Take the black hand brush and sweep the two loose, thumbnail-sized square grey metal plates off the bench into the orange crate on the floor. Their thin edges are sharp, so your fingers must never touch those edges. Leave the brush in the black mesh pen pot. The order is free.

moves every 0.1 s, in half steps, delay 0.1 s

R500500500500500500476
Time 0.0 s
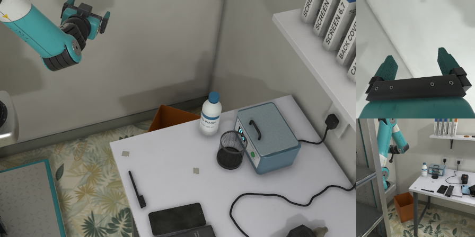C552 R449705505512529595406474520094e411634437

R501506501498498496500
R504518504494494489500
R509536511485486478500
R515556517478478465500
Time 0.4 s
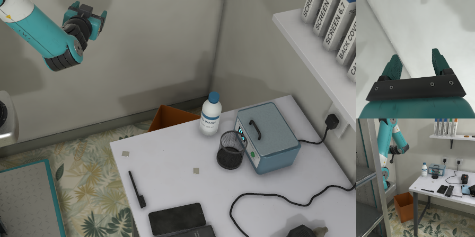C552 R450707506511531594404479518070e412634437

R520570519472474457500
R522578521471472453500
R522578521471472453500
R525578521469472451500
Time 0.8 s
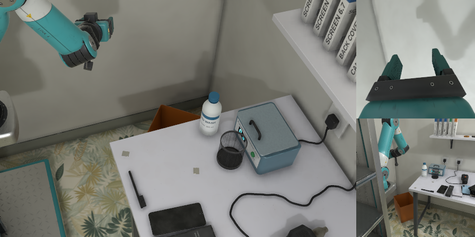C552 R454722510505547588401512499070e420638442

R525578521469472451500
R525578521469472451500
R525578521469470451500
R525578521469468451500
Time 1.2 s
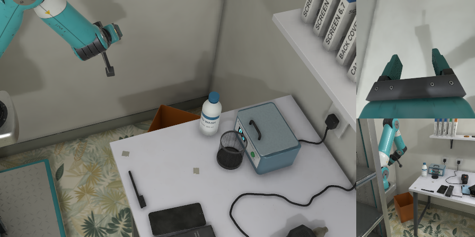C552 R459738514507563578414543474070e426643450

R527580521471468453500
R526580522472466454500
R526580522475464454500
R526582522475462454500
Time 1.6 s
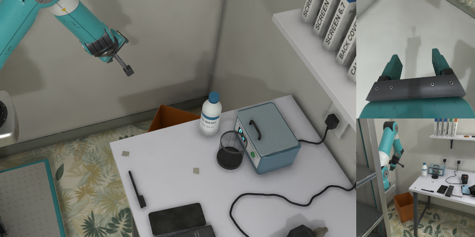C552 R465755519513574566442560444070e432650460

R527582523475460457500
R527584523475458460500
R527584523476456461500
R526584525477452464500
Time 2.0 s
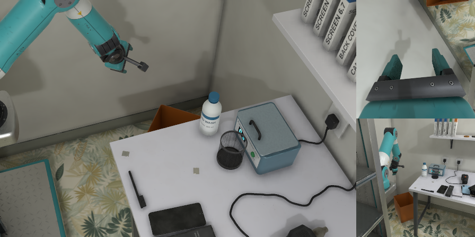C552 R470773524519580557482560422070e438661471

R526584525478450468500
R526586525479448469500
R526586525480448472500
R525588526478446474500
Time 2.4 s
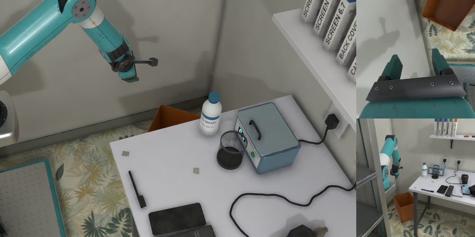C552 R476791529518584551526546415070e444676480

R526584525478446476500
R526584525480444478500
R526586525478444479500
R525584523478444479500
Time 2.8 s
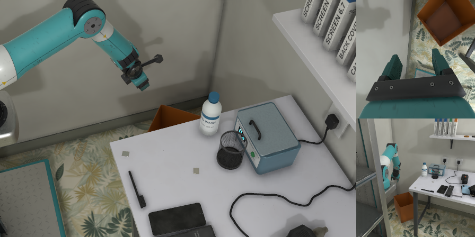C552 R482810535514589544564526428070e448695486

R526584525478444479500
R526582522481446479500
R520566519484456482500
R513546512488470489500
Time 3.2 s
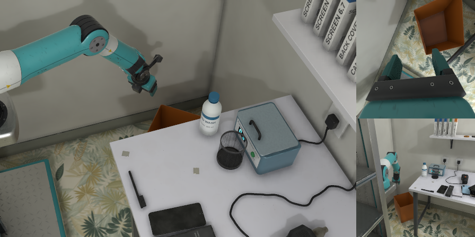C552 R487827540511593535590505457070e449715490

R509522508494484494500
R504508501
hold
R500500500
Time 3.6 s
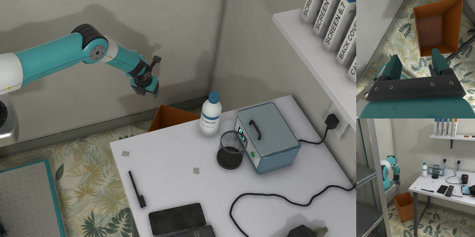C552 R488832541511594532594501467070e448724491

hold
R500504500
R500510500e499510501
R500520500e500520500
R500530500e499528501
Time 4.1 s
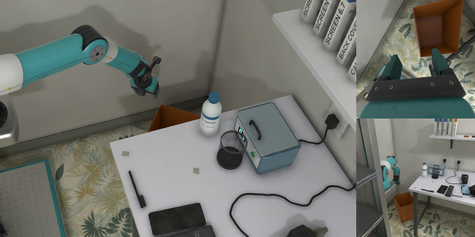C552 R488833541511594532594500466070e448725491

R500538500e499536501
R500548500e499546501
R500554500e499554501
R500558500e497558500
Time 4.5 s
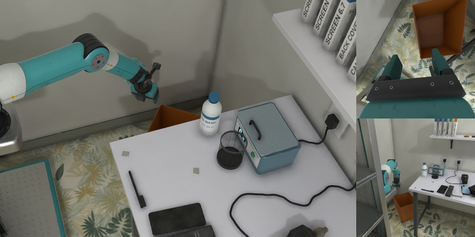C552 R488842541511594532594500466070e448733491

R500556500e497556500
R500546500e499546501
R500544500e499544501
R500542500e499542501
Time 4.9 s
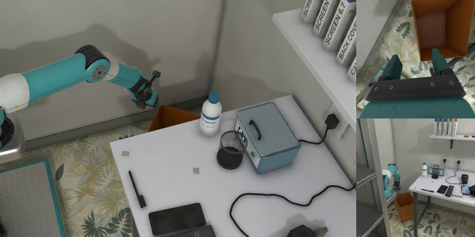C552 R488853541511594532594500466070e447744491

R500540500e499540501
R500540500e499540501
R500542500e499540501
R500542500e499542501
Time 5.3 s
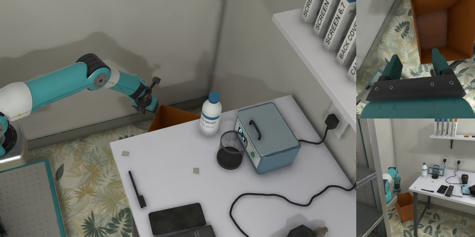C552 R488862541511594532594500466070e447753491

R500542500e499540501
R500544500e499542501
R500546500e499546501
R500542500e500542500
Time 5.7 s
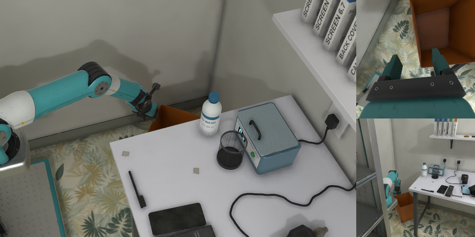C552 R488871541511594532594500466070e447763491

R500544500e500544500
R500548500e499548501
R500546500e499544501
R500544500e499544501
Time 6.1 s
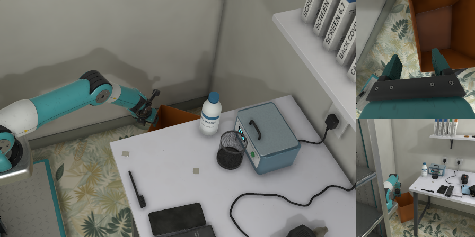C552 R488881541511594532594500466070e447772491

R500542500e500542500
R500532500e500532503
R500524500e500524503
R500514500
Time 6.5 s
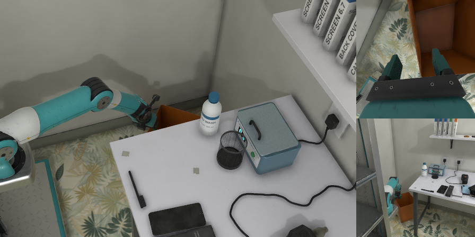C552 R488889541511594532594500466070e447781491

hold
hold
R499516499
R499534499
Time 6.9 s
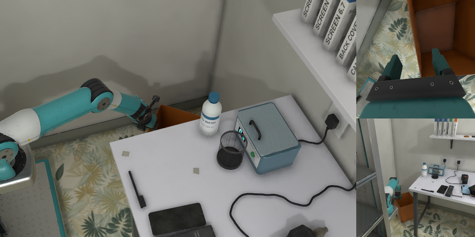C552 R488890541511594532594500466070e448782491

R497558497499500499500
R498574496
R497574497
R499564499
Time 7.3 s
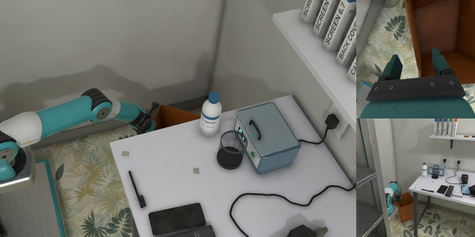C552 R488902541511594532594500466070e446794490

R500546500
R500528500
R500514500
hold
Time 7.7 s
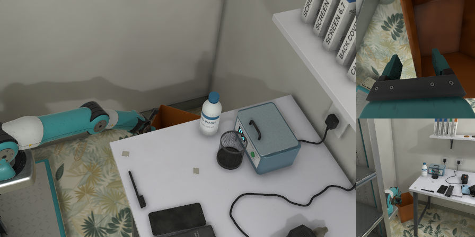C552 R488911540511594532594500466070e443808487

hold
R500500500501500499460
R500500500501500499460
R500500500500500500460
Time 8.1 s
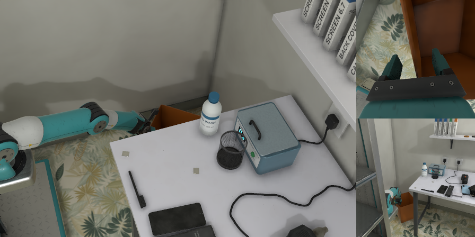C552 R488911541512594532594499466059e442808487

R500500500500500500460
R499500499500500500470
hold
R500500500
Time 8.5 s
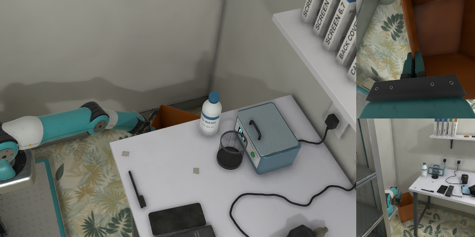C552 R488911540512594532594499466003e443808487

hold
R500500500500502500500
R496500499500506500500
R489496495500512500500
R476494491500524500500
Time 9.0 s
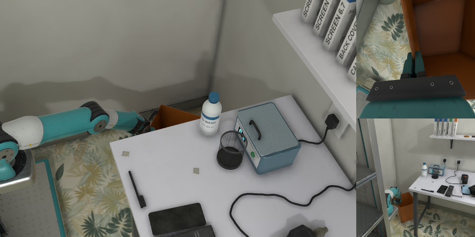C552 R487911540512594532594500465004e443808487

R469490487500534500500
R464488485500538500500
R468490484499538499500
R470492482499538499500
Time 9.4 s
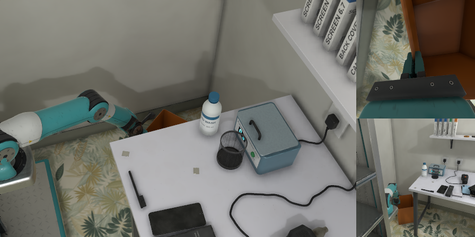C552 R480910537519594529582501443004e442798492

R471494481497538497500
R474490478497536497500
R475492477497536497500
R481494474497538497500
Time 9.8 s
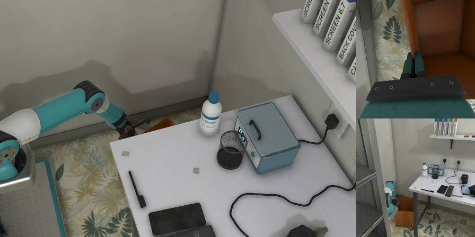C552 R474909533526594523563502422004e439792498

R482498472496538496500
R481498465497536497500
R475500460496530499500
R474502458496518499500
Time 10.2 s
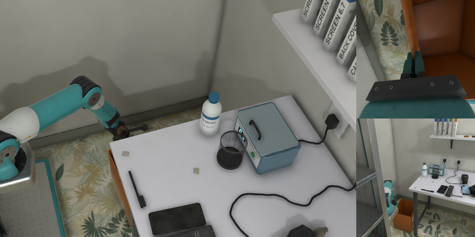C552 R470910527531594515539502408004e436790501

R474504464
R480502472
R485502481
R493500490
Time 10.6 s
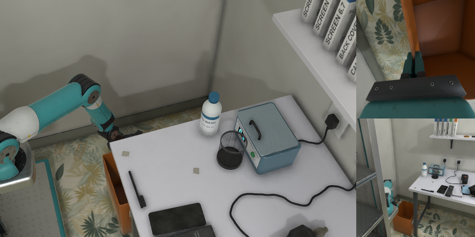C552 R466911520532594513536500407004e436788502

hold
hold
R500502500500502500540
R500502500500502500540
R500502500500502500540
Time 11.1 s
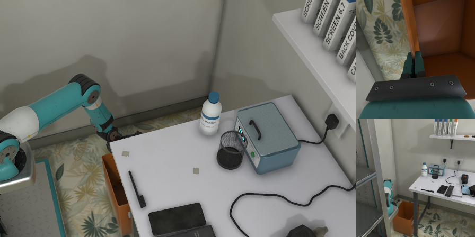C552 R465911519532594512535500406004e435788502

R500500500500502500525
hold
hold
hold
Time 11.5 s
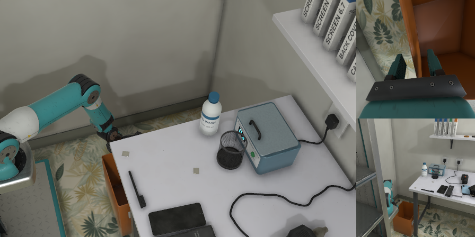C552 R465911519532594512534500406050e435789502

hold
R500484500
R499464499
R499434499
R500410497500504500484
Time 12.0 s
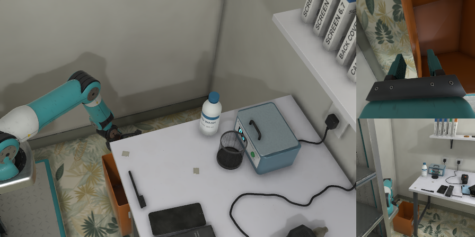C552 R465906519532594512534500406050e436785502

R501394490501510501500
R501388482504516501500
R502390474506520503500
R502390472506524503500
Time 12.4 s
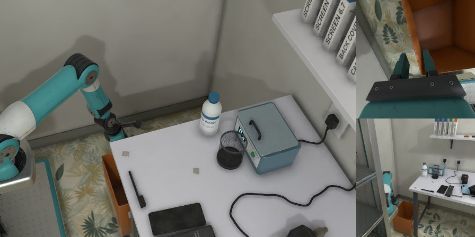C552 R465884517533594512527503404034e436764502

R501392470506526503500
R501388470507526504500
R502390469507526504500
R502388469507528504500
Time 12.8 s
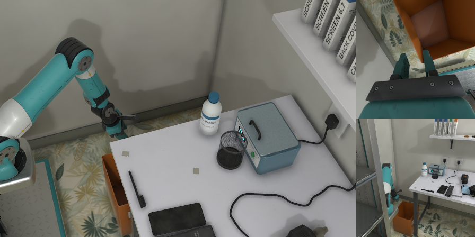C552 R465861510533594511509508401034e435741495

R499390469506528503500
R501392470506526503500
R501392470507524504500
R502392469507526504500
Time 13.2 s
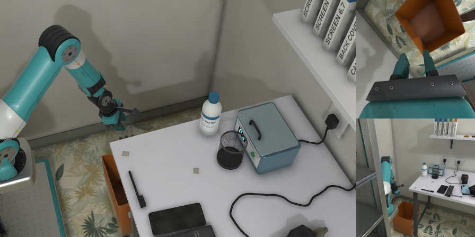C552 R465838504533594509489513401034e429720484

R502388469507526504500
R501392470506526503500
R501392470506526503500
R502390469506526503500
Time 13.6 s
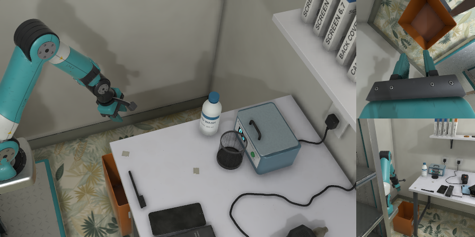C552 R465815498532594508471518406034e419703470

R503394465506526503500
R505396460504528504500
R507402449504530504500
R510410435502534504500
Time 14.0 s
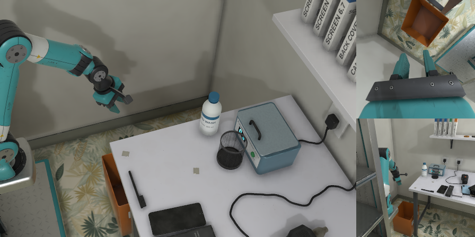C552 R466792489531595506452521415034e406693455

R514426419496534504500
R518438406494536506500
R522460396493536504500
R524474388490534504500
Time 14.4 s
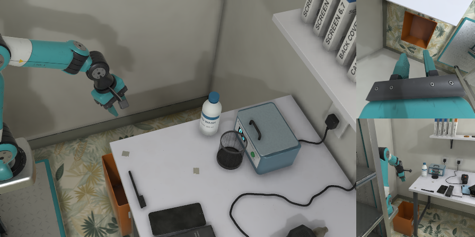C552 R469777472528596497432518429034e396688444

R526492386486532506500
R526502383486532506500
R524510385486530506500
R524510385485528505500
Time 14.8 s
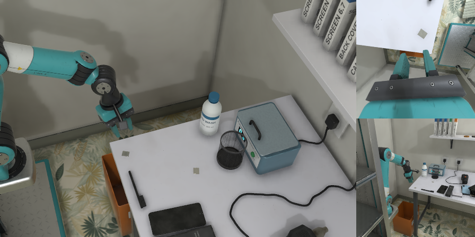C552 R474776448522596483417510446034e397688441

R524510391485528505500
R523508398487526505500
R518508418490520504500
R511506447492512503500
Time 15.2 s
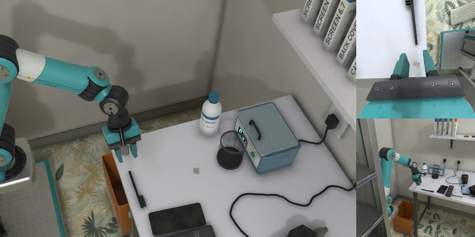C552 R478777426514595471407502462034e405690439

R507504476
R504502493497502500500
R501500499
hold
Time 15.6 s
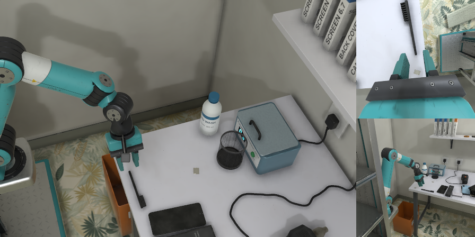C552 R479778421512594468406500466034e408691438

R500502500
R501506499
R503514494
R507526487
R508538483
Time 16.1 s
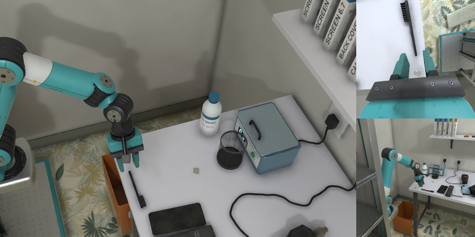C552 R479779421512594468406500466034e409691438

R508542483
R507538487
R504532493
R503524497
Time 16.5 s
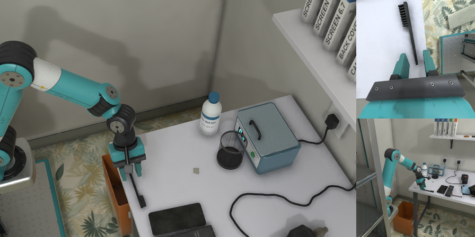C552 R481787417512594468406500466034e415693437

R500516500
R500508500
R500506500
hold
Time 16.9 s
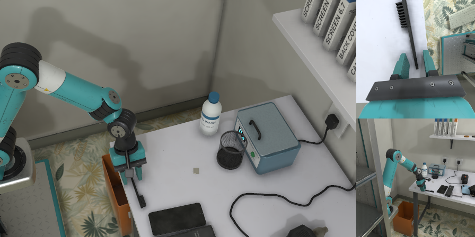C552 R481790417512594468406500466034e417694437

hold
R500504500
R500500500500500500466
hold
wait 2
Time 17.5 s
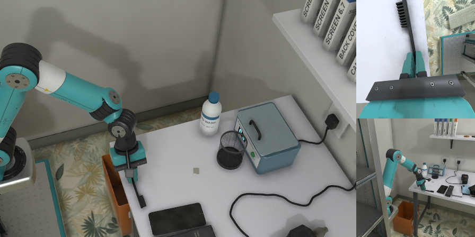C552 R481790417512594468406500466005e417694437

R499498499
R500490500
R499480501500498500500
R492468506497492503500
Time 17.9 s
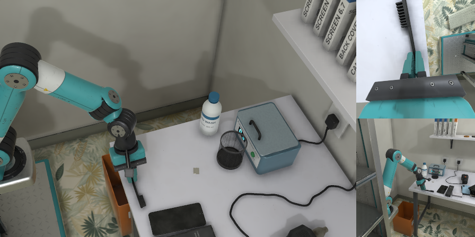C552 R481789417512594468406500466005e416694437

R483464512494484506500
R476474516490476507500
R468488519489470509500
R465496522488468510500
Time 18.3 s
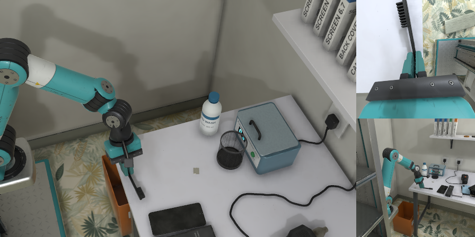C552 R478783419513593465412494454006e411692438

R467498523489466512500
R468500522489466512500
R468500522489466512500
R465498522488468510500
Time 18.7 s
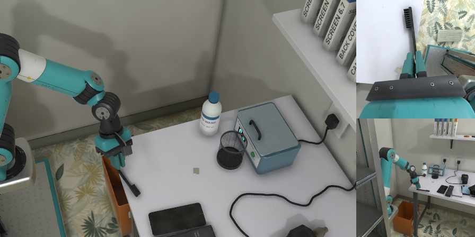C552 R470783424515591461426483434000e405690440

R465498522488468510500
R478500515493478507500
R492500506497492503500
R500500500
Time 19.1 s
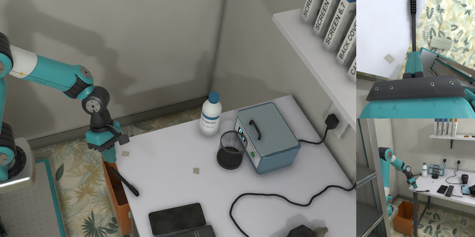C552 R465783428517589457441475423000e400689441

hold
R500500500500500500528
R499500499504500498500
R500502497510500496500
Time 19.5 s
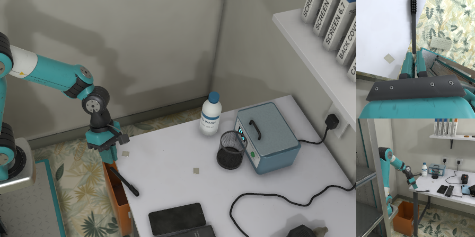C552 R465783428517589457441475423019e400689441

R501502493518498490500
R503504489528496485500
R501504484538496481500
R501506484541496481500
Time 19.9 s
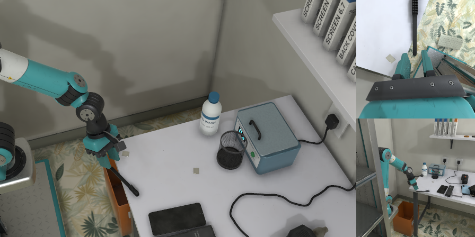C552 R465784426525593472441492420028e395688438

R501504484542496479500
R502504486542496479500
R502502486542496479500
R501502487542496479500
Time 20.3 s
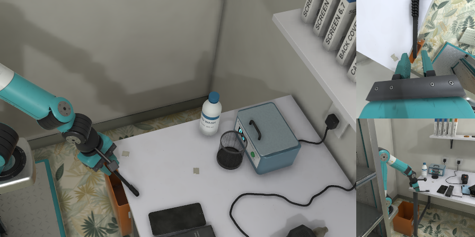C552 R466785423540592501444525421028e389687433

R500504489542496479500
R501506490543496478500
R503506494542496479500
R500506494542498479500
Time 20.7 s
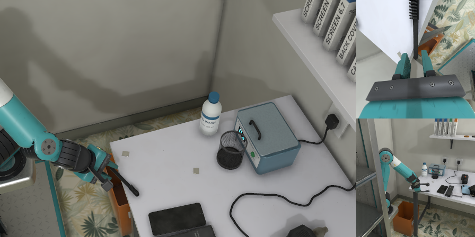C552 R466786420552580529453556432028e393688427

R499508499542496479500
R497510500543496478500
R497510503541496478500
R497512503542496479500
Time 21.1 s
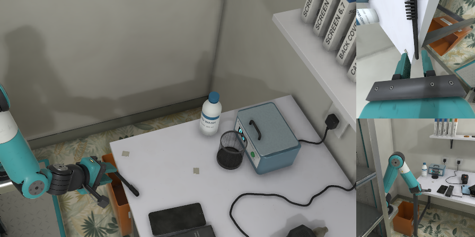C552 R465787420562559551464580451028e402693410

R497512503542496479500
R496510502539496479500
R494508503532498484500
R496506502522498488500
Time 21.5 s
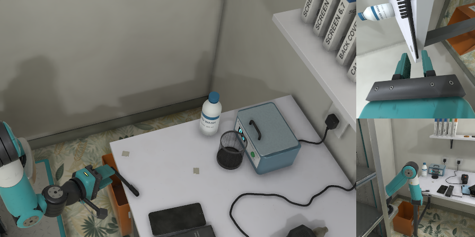C552 R465789420568532566478595476028e410706388

R499502501513498493500
hold
R500500500
hold
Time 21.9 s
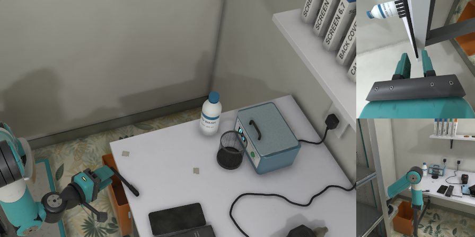C552 R464790420568524569483597483028e413713380

hold
R500500503
R503502506
R506504511
R509504514501500501500
R510504518
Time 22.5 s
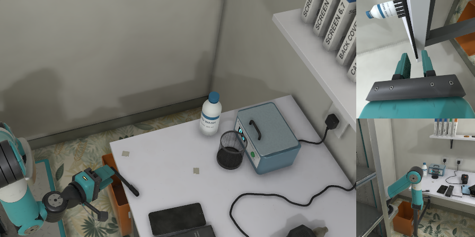C552 R465790422568524569483597483028e414714380

R513506518
R510506515
R507502510
R503500506
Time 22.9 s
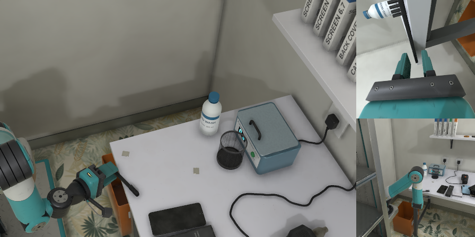C552 R467791425568524569482597484028e417715381

hold
hold
R500500500500500500472
hold
hold
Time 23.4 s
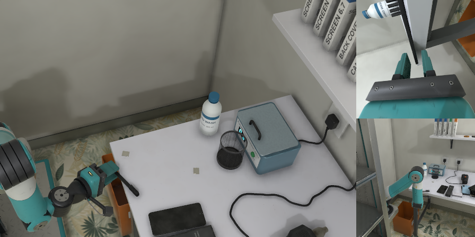C552 R468791426568524569482597484028e418715382

hold
R500498500
R500492500
R503484500499500501500
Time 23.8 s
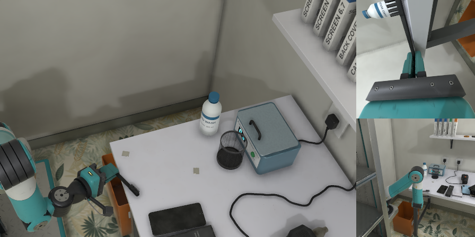C552 R468791426568524569482597484005e418715382

R503476500490498504500
R501474501483496509500
R497480506476492513500
R496488507471490516500
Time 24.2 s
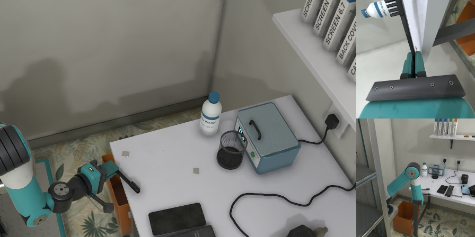C552 R468787426566531568479595478005e415707389

R493494507468490516500
R492496506465488516500
R490498504466488518500
R492498506466490518500
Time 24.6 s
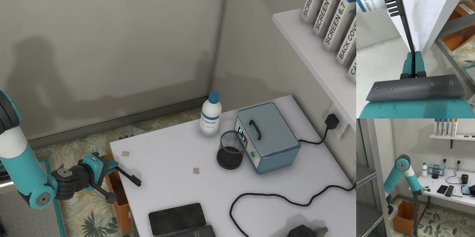C552 R467785427556552564471585455005e408696405

R492500506468490516500
R489500506468490516500
R489500506466490518500
R489498506468490516500
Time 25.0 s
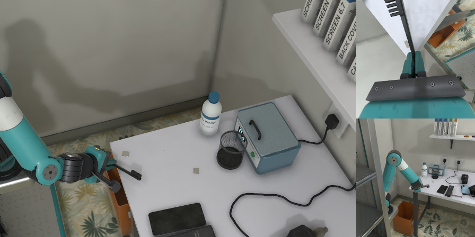C552 R465785428544573553466568435005e401690418

R487498507468490516500
R486498506468490516500
R486498506466488518500
R485498507468488519500
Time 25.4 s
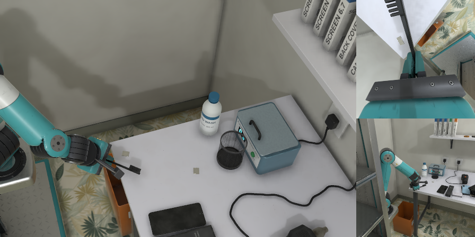C552 R462785430531588536465546419005e395688427

R483498509468490516500
R483498509468490516500
R482498510468490516500
R482500510466490518500
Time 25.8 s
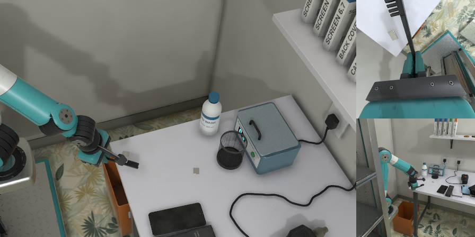C552 R459785431517597516467521408005e391687432

R480498509466490518500
R479498510468490516500
R479498510468488516500
R479498510468488519500
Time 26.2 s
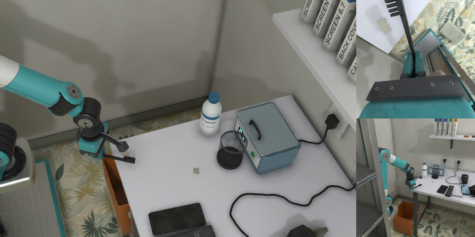C552 R455784433505600493473495404005e391687435

R480498512468490519500
R482500510468490516500
R486504506469490515500
R490510502472490515500
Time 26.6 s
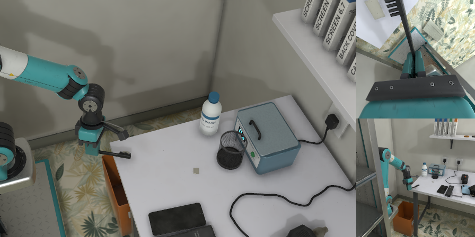C552 R451784436494595471483470406005e395688439

R494512500478494512500
R499510499485496507500
hold
hold
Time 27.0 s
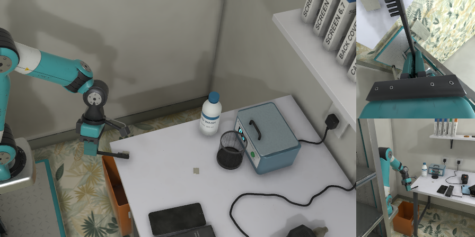C552 R449786436488588455491454412005e402690445

R500500500500500500500
hold
R500502500
R499508499
R499516499
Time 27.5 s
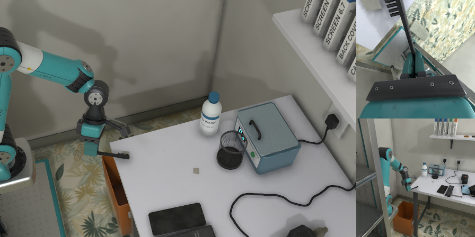C552 R449787436488588454492453412005e403690445

R500518500
R501514501
R502506510
R502502524
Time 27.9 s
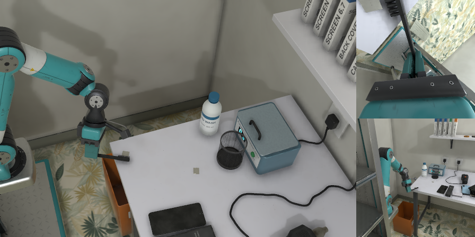C552 R449790436488588454491453412005e405691446

R505502547
R507500565
R510500582
R511500593
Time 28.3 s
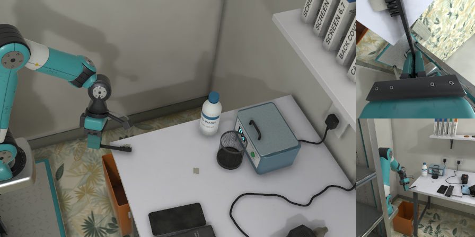C552 R451790447488588454491453412005e406692450

R512500600
R514496593
R517478560
R527460521501496501500
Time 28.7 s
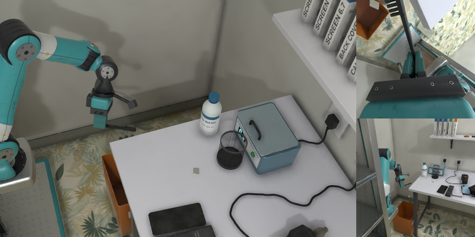C552 R453789466488588454492453412005e410695459

R547458471500492500500
R565468435500488500500
R574484416500484500500
R576496415499482499500
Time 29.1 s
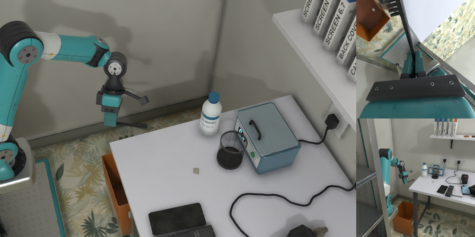C552 R464781459490588454497454411005e412696458

R577502413499480499500
R576504415499480499500
R579504415499480499500
R577504416499480499500
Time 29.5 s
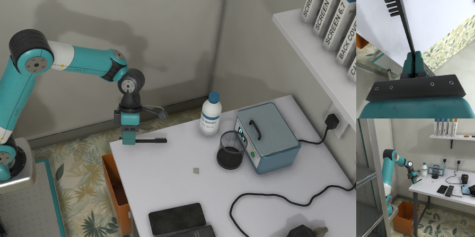C552 R480782441496588453510454412005e420698453

R577504416499480499500
R579504415500480497500
R580504413500480497500
R576506415499480499500
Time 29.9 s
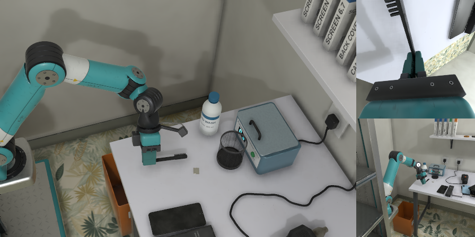C552 R496782424503588453521454414005e429702447

R568510423500482500500
R555514439499484499500
R530518465
R511518488
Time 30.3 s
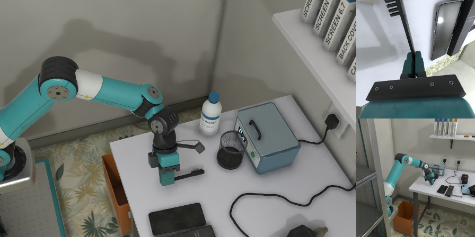C552 R509785410509588454531453417005e437707440

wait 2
R500500500
hold
R500502500
R500508500
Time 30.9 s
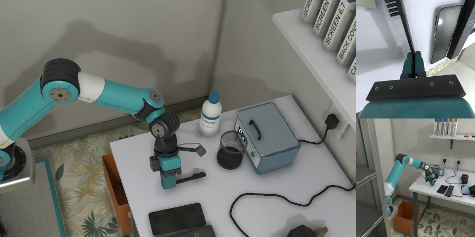C552 R509787409509588453532453418005e439708439

R501514499
R501516499
R500512503
R496506510501498499500
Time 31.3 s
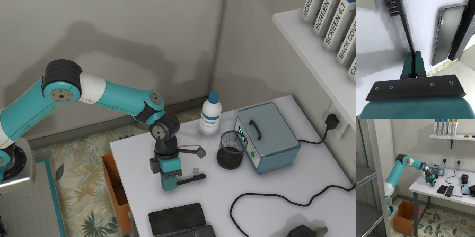C552 R510789409509588453532453418005e440709439

R492502520500492500500
R485500527500478503500
R478500537501466501500
R469500547501464501500
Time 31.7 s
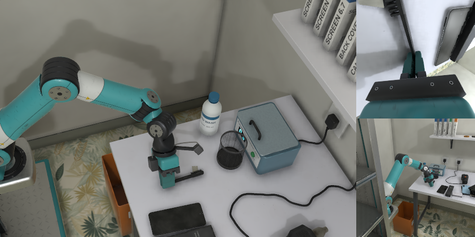C552 R508790412513588454537453420005e437707440

R460500559500468503500
R451500572500482500500
R444500576500494500500
R442500581
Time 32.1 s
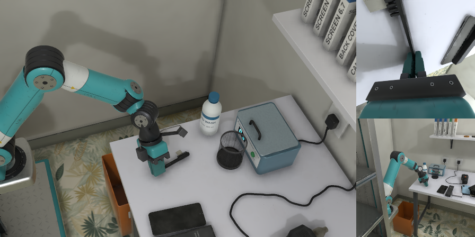C552 R500790425522588458553453429005e428701444

R441500582
R440500583
R440500581
R438498582
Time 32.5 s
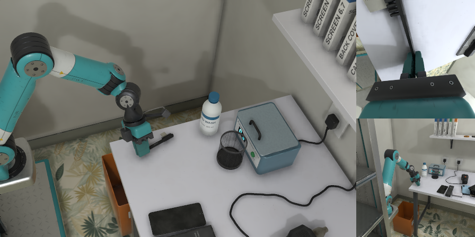C552 R488790442523588458553453430005e420697451

R445494578499500501500
R466472553496496502500
R492452528493490502500
R524440501486482500500
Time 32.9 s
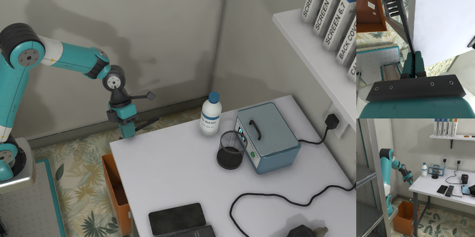C552 R477788457523588457554452431005e412695456

R548440485477476501500
R557440477473472499500
R559440476473472499500
R557440475473472499500
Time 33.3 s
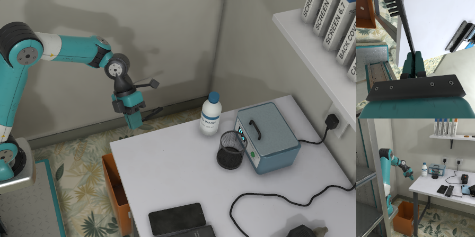C552 R485775455530582450565445448005e412695457

R556442476473470499500
R559440476472470498500
R559440479473470499500
R559440479473472499500
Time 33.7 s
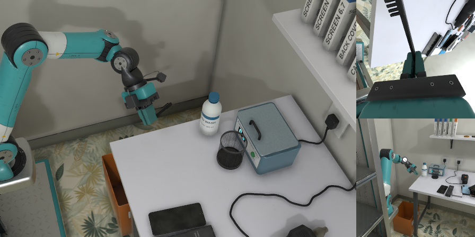C552 R496763450541571443573437473005e415697458

R557442477473472499500
R559444479473470499500
R560446480473470499500
R560454480473470499500
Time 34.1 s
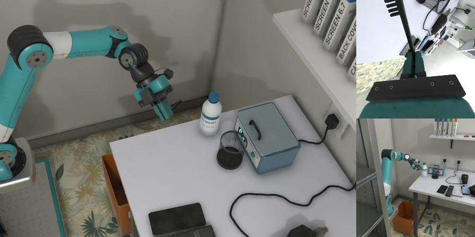C552 R509750446553560441576435502005e418698457

R562460479473470499500
R563466477474470498500
R563472477474470498500
R565478479473470499500
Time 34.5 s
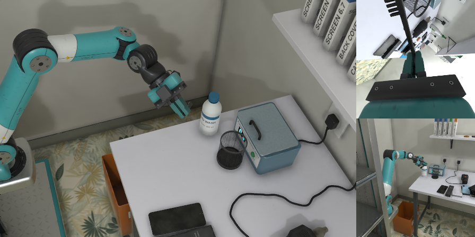C552 R522742441566549443572438530005e422699455

R566482480475470501500
R567488479476470499500
R569490477474470498500
R566496480474470498500
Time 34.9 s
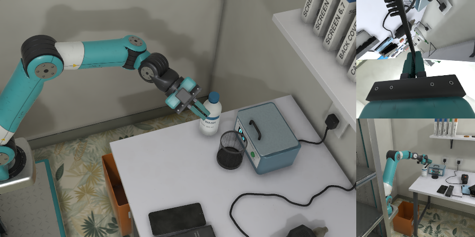C552 R536738436577539450563446556005e427701451

R566496480475470501500
R567498479475472501500
R569498477475470501500
R565498482476470499500
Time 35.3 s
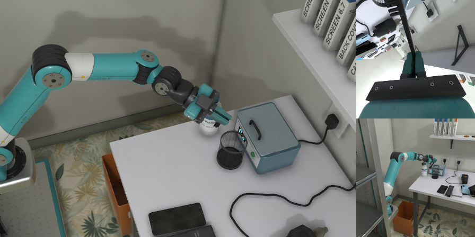C552 R550736432587530460550459577005e433705447

R559496482479472499500
R542500488484480499500
R528500491490488499500
R513500498496494499500
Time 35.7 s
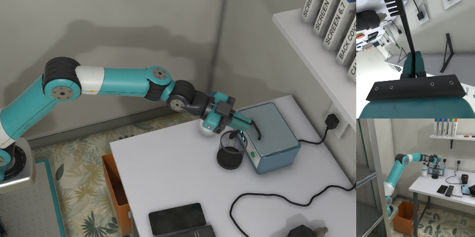C552 R562736428593525472534472590005e440710441

hold
hold
R499510501
R499524504
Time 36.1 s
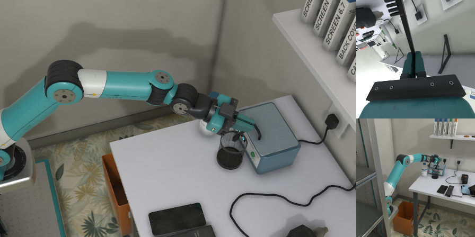C552 R564736428594524474532474591005e441710440

R499544504
R497560506
R496568507
R493566510
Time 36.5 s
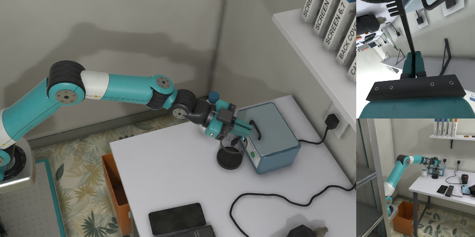C552 R563744428594524474532474591005e442712441

R492560512
R493546513
R493540513
R493536513
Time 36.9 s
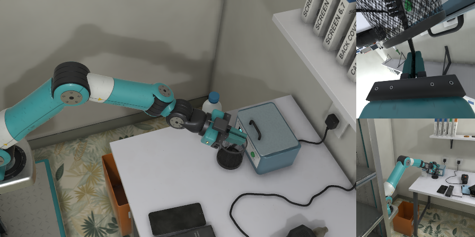C552 R562756431594524474532474591005e444714442

R495526509
R497518506
hold
R499502501
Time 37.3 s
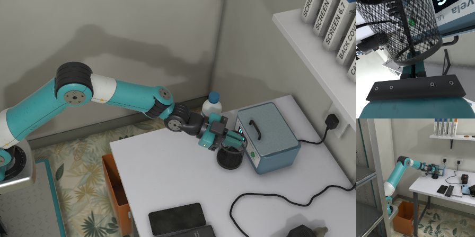C552 R561762433594524474532474591005e445716444

hold
R500500500
R500500500500500500514
hold
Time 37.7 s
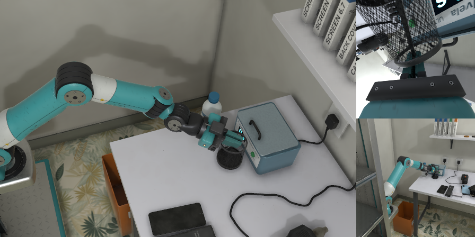C552 R561763433594524474532474591005e445716444

hold
hold
R500498500
R493494502
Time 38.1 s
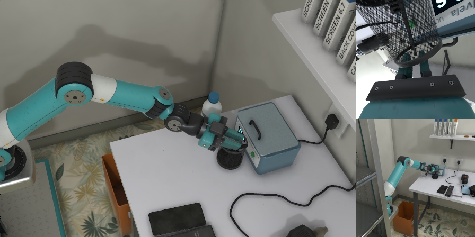C552 R560763433594524474532474591019e445716444

R482486505
R468472511
R454464514501500501540
R437468526510502504540
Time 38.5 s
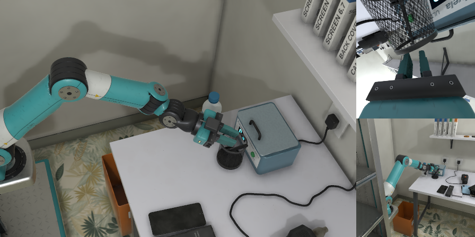C552 R556759434594524474532474591019e442712444

R426478534517506508540
R419494544527508512528
R416508547533510515500
R416514550536510515500
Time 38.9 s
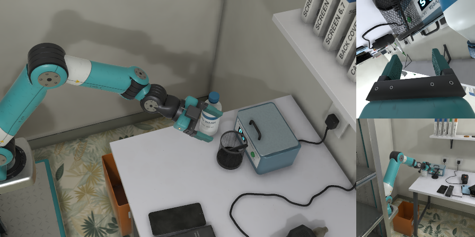C552 R540755442591533475537463585070e430703447

R418514551536510515500
R416514553537512516500
R416516553537512516500
R416516553537512516500
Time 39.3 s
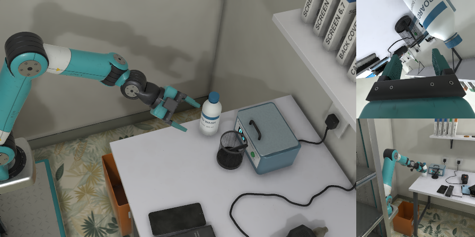C552 R523758452585548479548447570070e418696448

R418514551537510516500
R418514554537510516500
R419518553536512515500
R422524553536512515500
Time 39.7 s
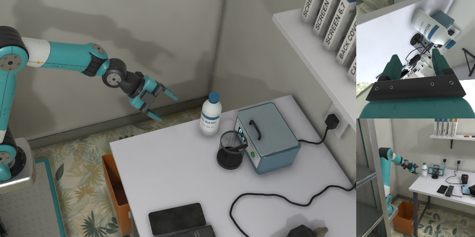C552 R505761463578561487559436550070e406691448

R425528553536514515500
R426534554536514515500
R431540553536516515500
R435548551534518516500
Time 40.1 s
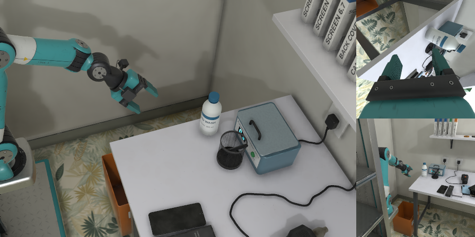C552 R490767474571571496569433527070e399689447

R439554552533520515500
R443562551531520513500
R450568546530522515500
R456578543529524516500
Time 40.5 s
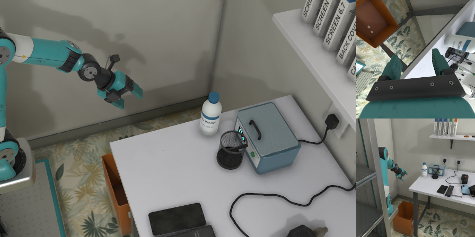C552 R477779485563577504577437501070e397689449

R461584543527524515500
R466596545526526514500
R473602540524528512500
R481606537523530514500
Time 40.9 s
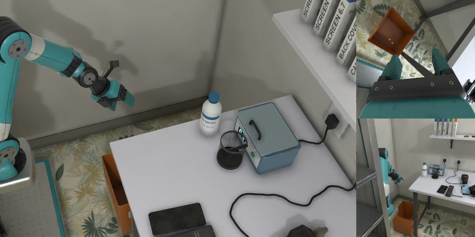C552 R469798494556582508581447474070e404693459

R487610534520530514500
R492612531517528514500
R494610530516528512500
R495614531516530512500
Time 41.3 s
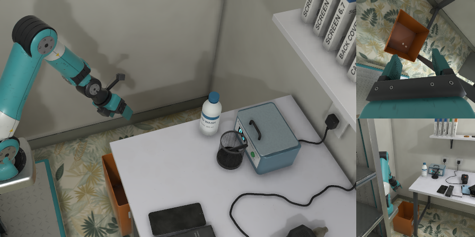C552 R467821501550586509577460451070e416705475

R494614530516530512500
R495612528516528512500
R496612530516528512500
R496612530516528512500
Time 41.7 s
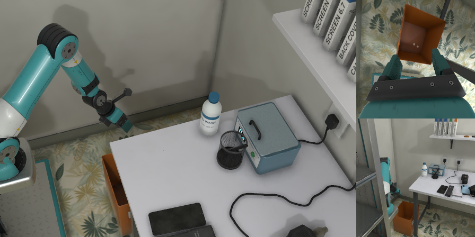C552 R466845507544589508567473431070e426723490

R495614531516528515500
R495614531517528514500
R496610530516528512500
R495608528514528511500
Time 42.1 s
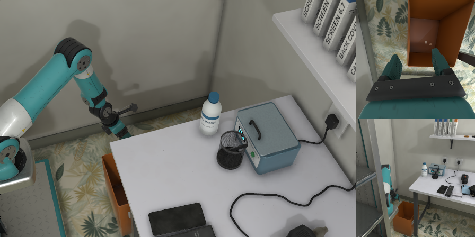C552 R465869513537592510553488416070e433744498

R496602527514526511500
R498574520512520508500
R499548513507512507500
R499522507504506504500
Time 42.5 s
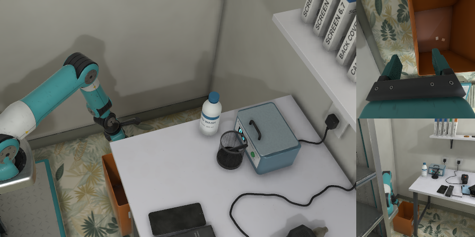C552 R465888518532594512538499408070e436763502

hold
hold
hold
hold
R500514500
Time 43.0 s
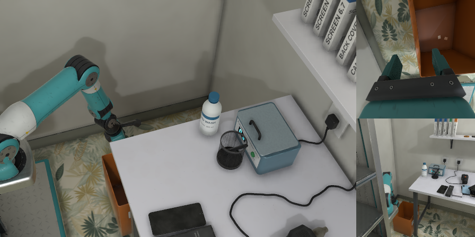C552 R465889519531594513537501407070e436766502

R500532500
R500556500499500499500
R500572500
R500576500
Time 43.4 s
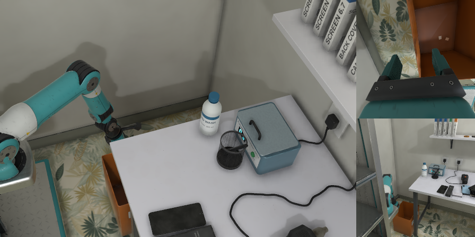C552 R465898519532594512537500407070e436772502

R500566500
R500544500
R500526500
R500512500
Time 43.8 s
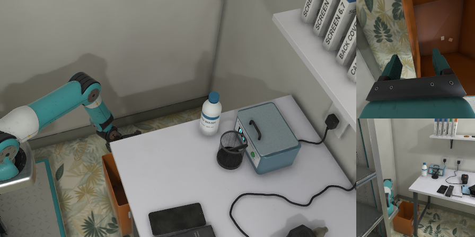C552 R465910519532594512537500407070e436786502

hold
hold
hold
R500500500500500500460
R500500500500500500460
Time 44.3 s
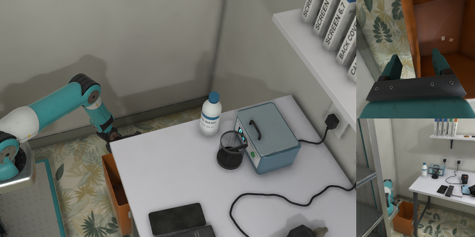C552 R465911519532594512537500407070e436788502

R500500500500500500460
R500500500500500500466
hold
hold
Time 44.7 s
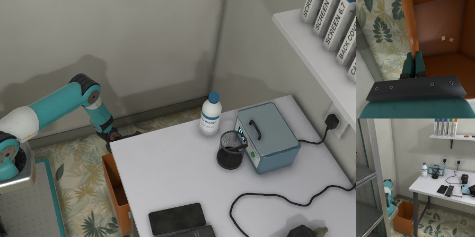C552 R465911519532594513537500407004e436788502

R503498503
R506498508
R515494519
R525492532
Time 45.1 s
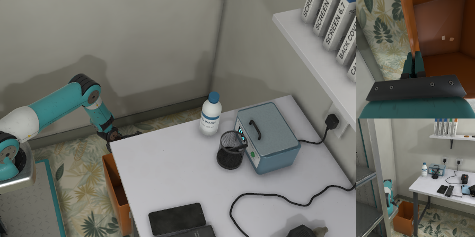C552 R465911520532594512536500407004e436788502

R528488540500490500500
R526490542501476499500
R524490542500464497500
R521488533501462496500
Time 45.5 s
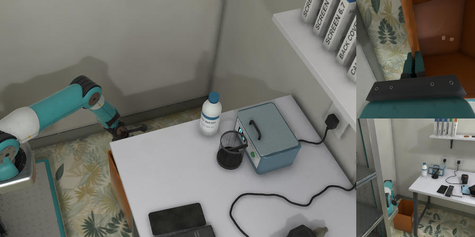C552 R471910528529594516546501411004e436789501

R519490526498464496500
R522492524498464496500
R526494525500464494500
R529494522501464493500
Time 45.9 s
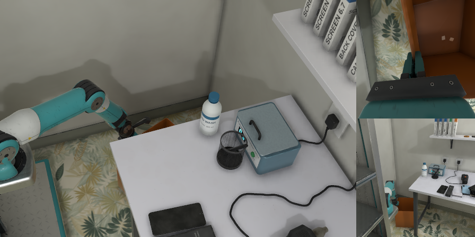C552 R475909533523594524569501427004e439791498

R530494521500464494500
R533496518500464494500
R536500520500464494500
R537504519500466494500
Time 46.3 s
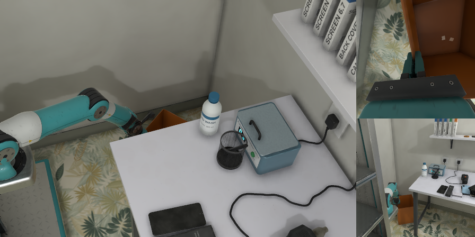C552 R481909538516594529586501449004e443796493

R533504515501472496500
R523502508501482496500
R511502505501490496500
R506498503500496497500
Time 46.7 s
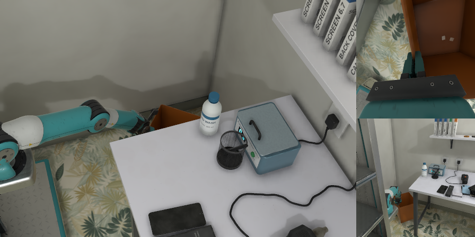C552 R487911540511594532594500466004e443806488

hold
hold
hold
R501502501500500500540
R501502501500500500540
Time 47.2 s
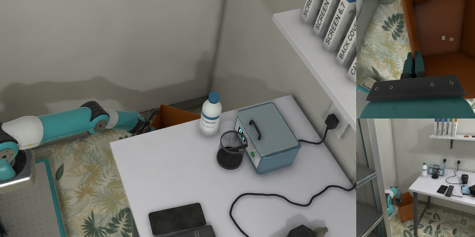C552 R487911540511594532594500466004e443807487

R499502499499498499538
hold
R499502499500500500500
hold
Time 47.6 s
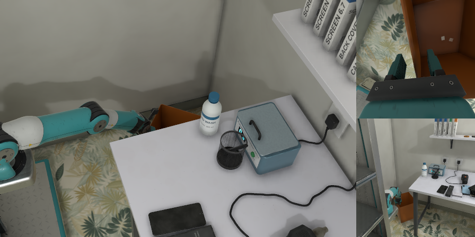C552 R487911541512594532594499467050e443808487

R500492500
R500478500
R501452499499500501500
R503426494496500502500
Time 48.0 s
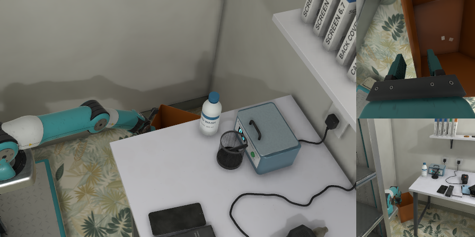C552 R487909541512594532594500467050e444805488

R507410487489500503540
R511408474476500508540
R513416463469500512540
R517420459465500514500
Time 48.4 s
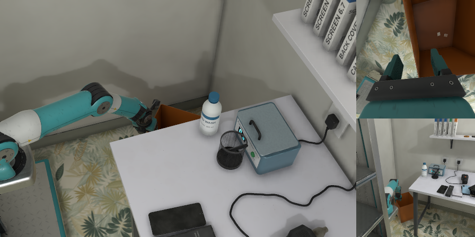C552 R489893538509597524594499467076e447785491

R516430457465500514500
R516432460465500514500
R513444466471500511500
R509458476479500508500
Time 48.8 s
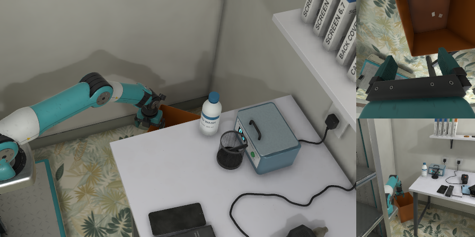C552 R492877529500600501594500467094e448775491

R505478486487500505500
R503490494493500502500
hold
hold
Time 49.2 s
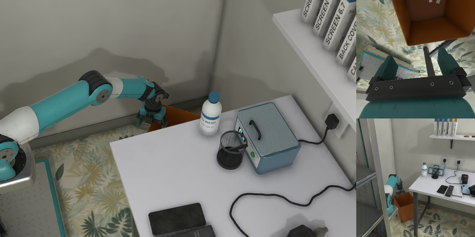C552 R494871526497599490594500467094e447773492

hold
hold
hold
hold
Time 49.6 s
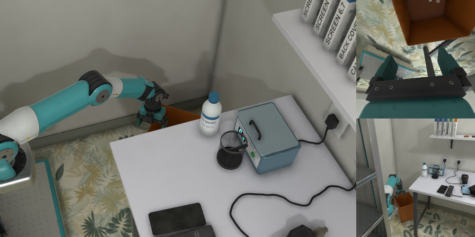C552 R493871526497599490594500467094e447774492

hold
hold
hold
hold
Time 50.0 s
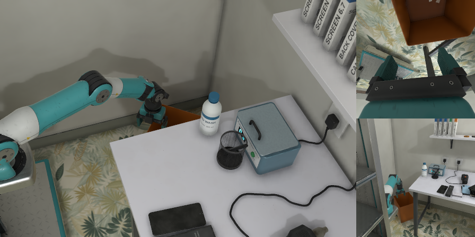C552 R493871526497599490594500467094e447774492

done
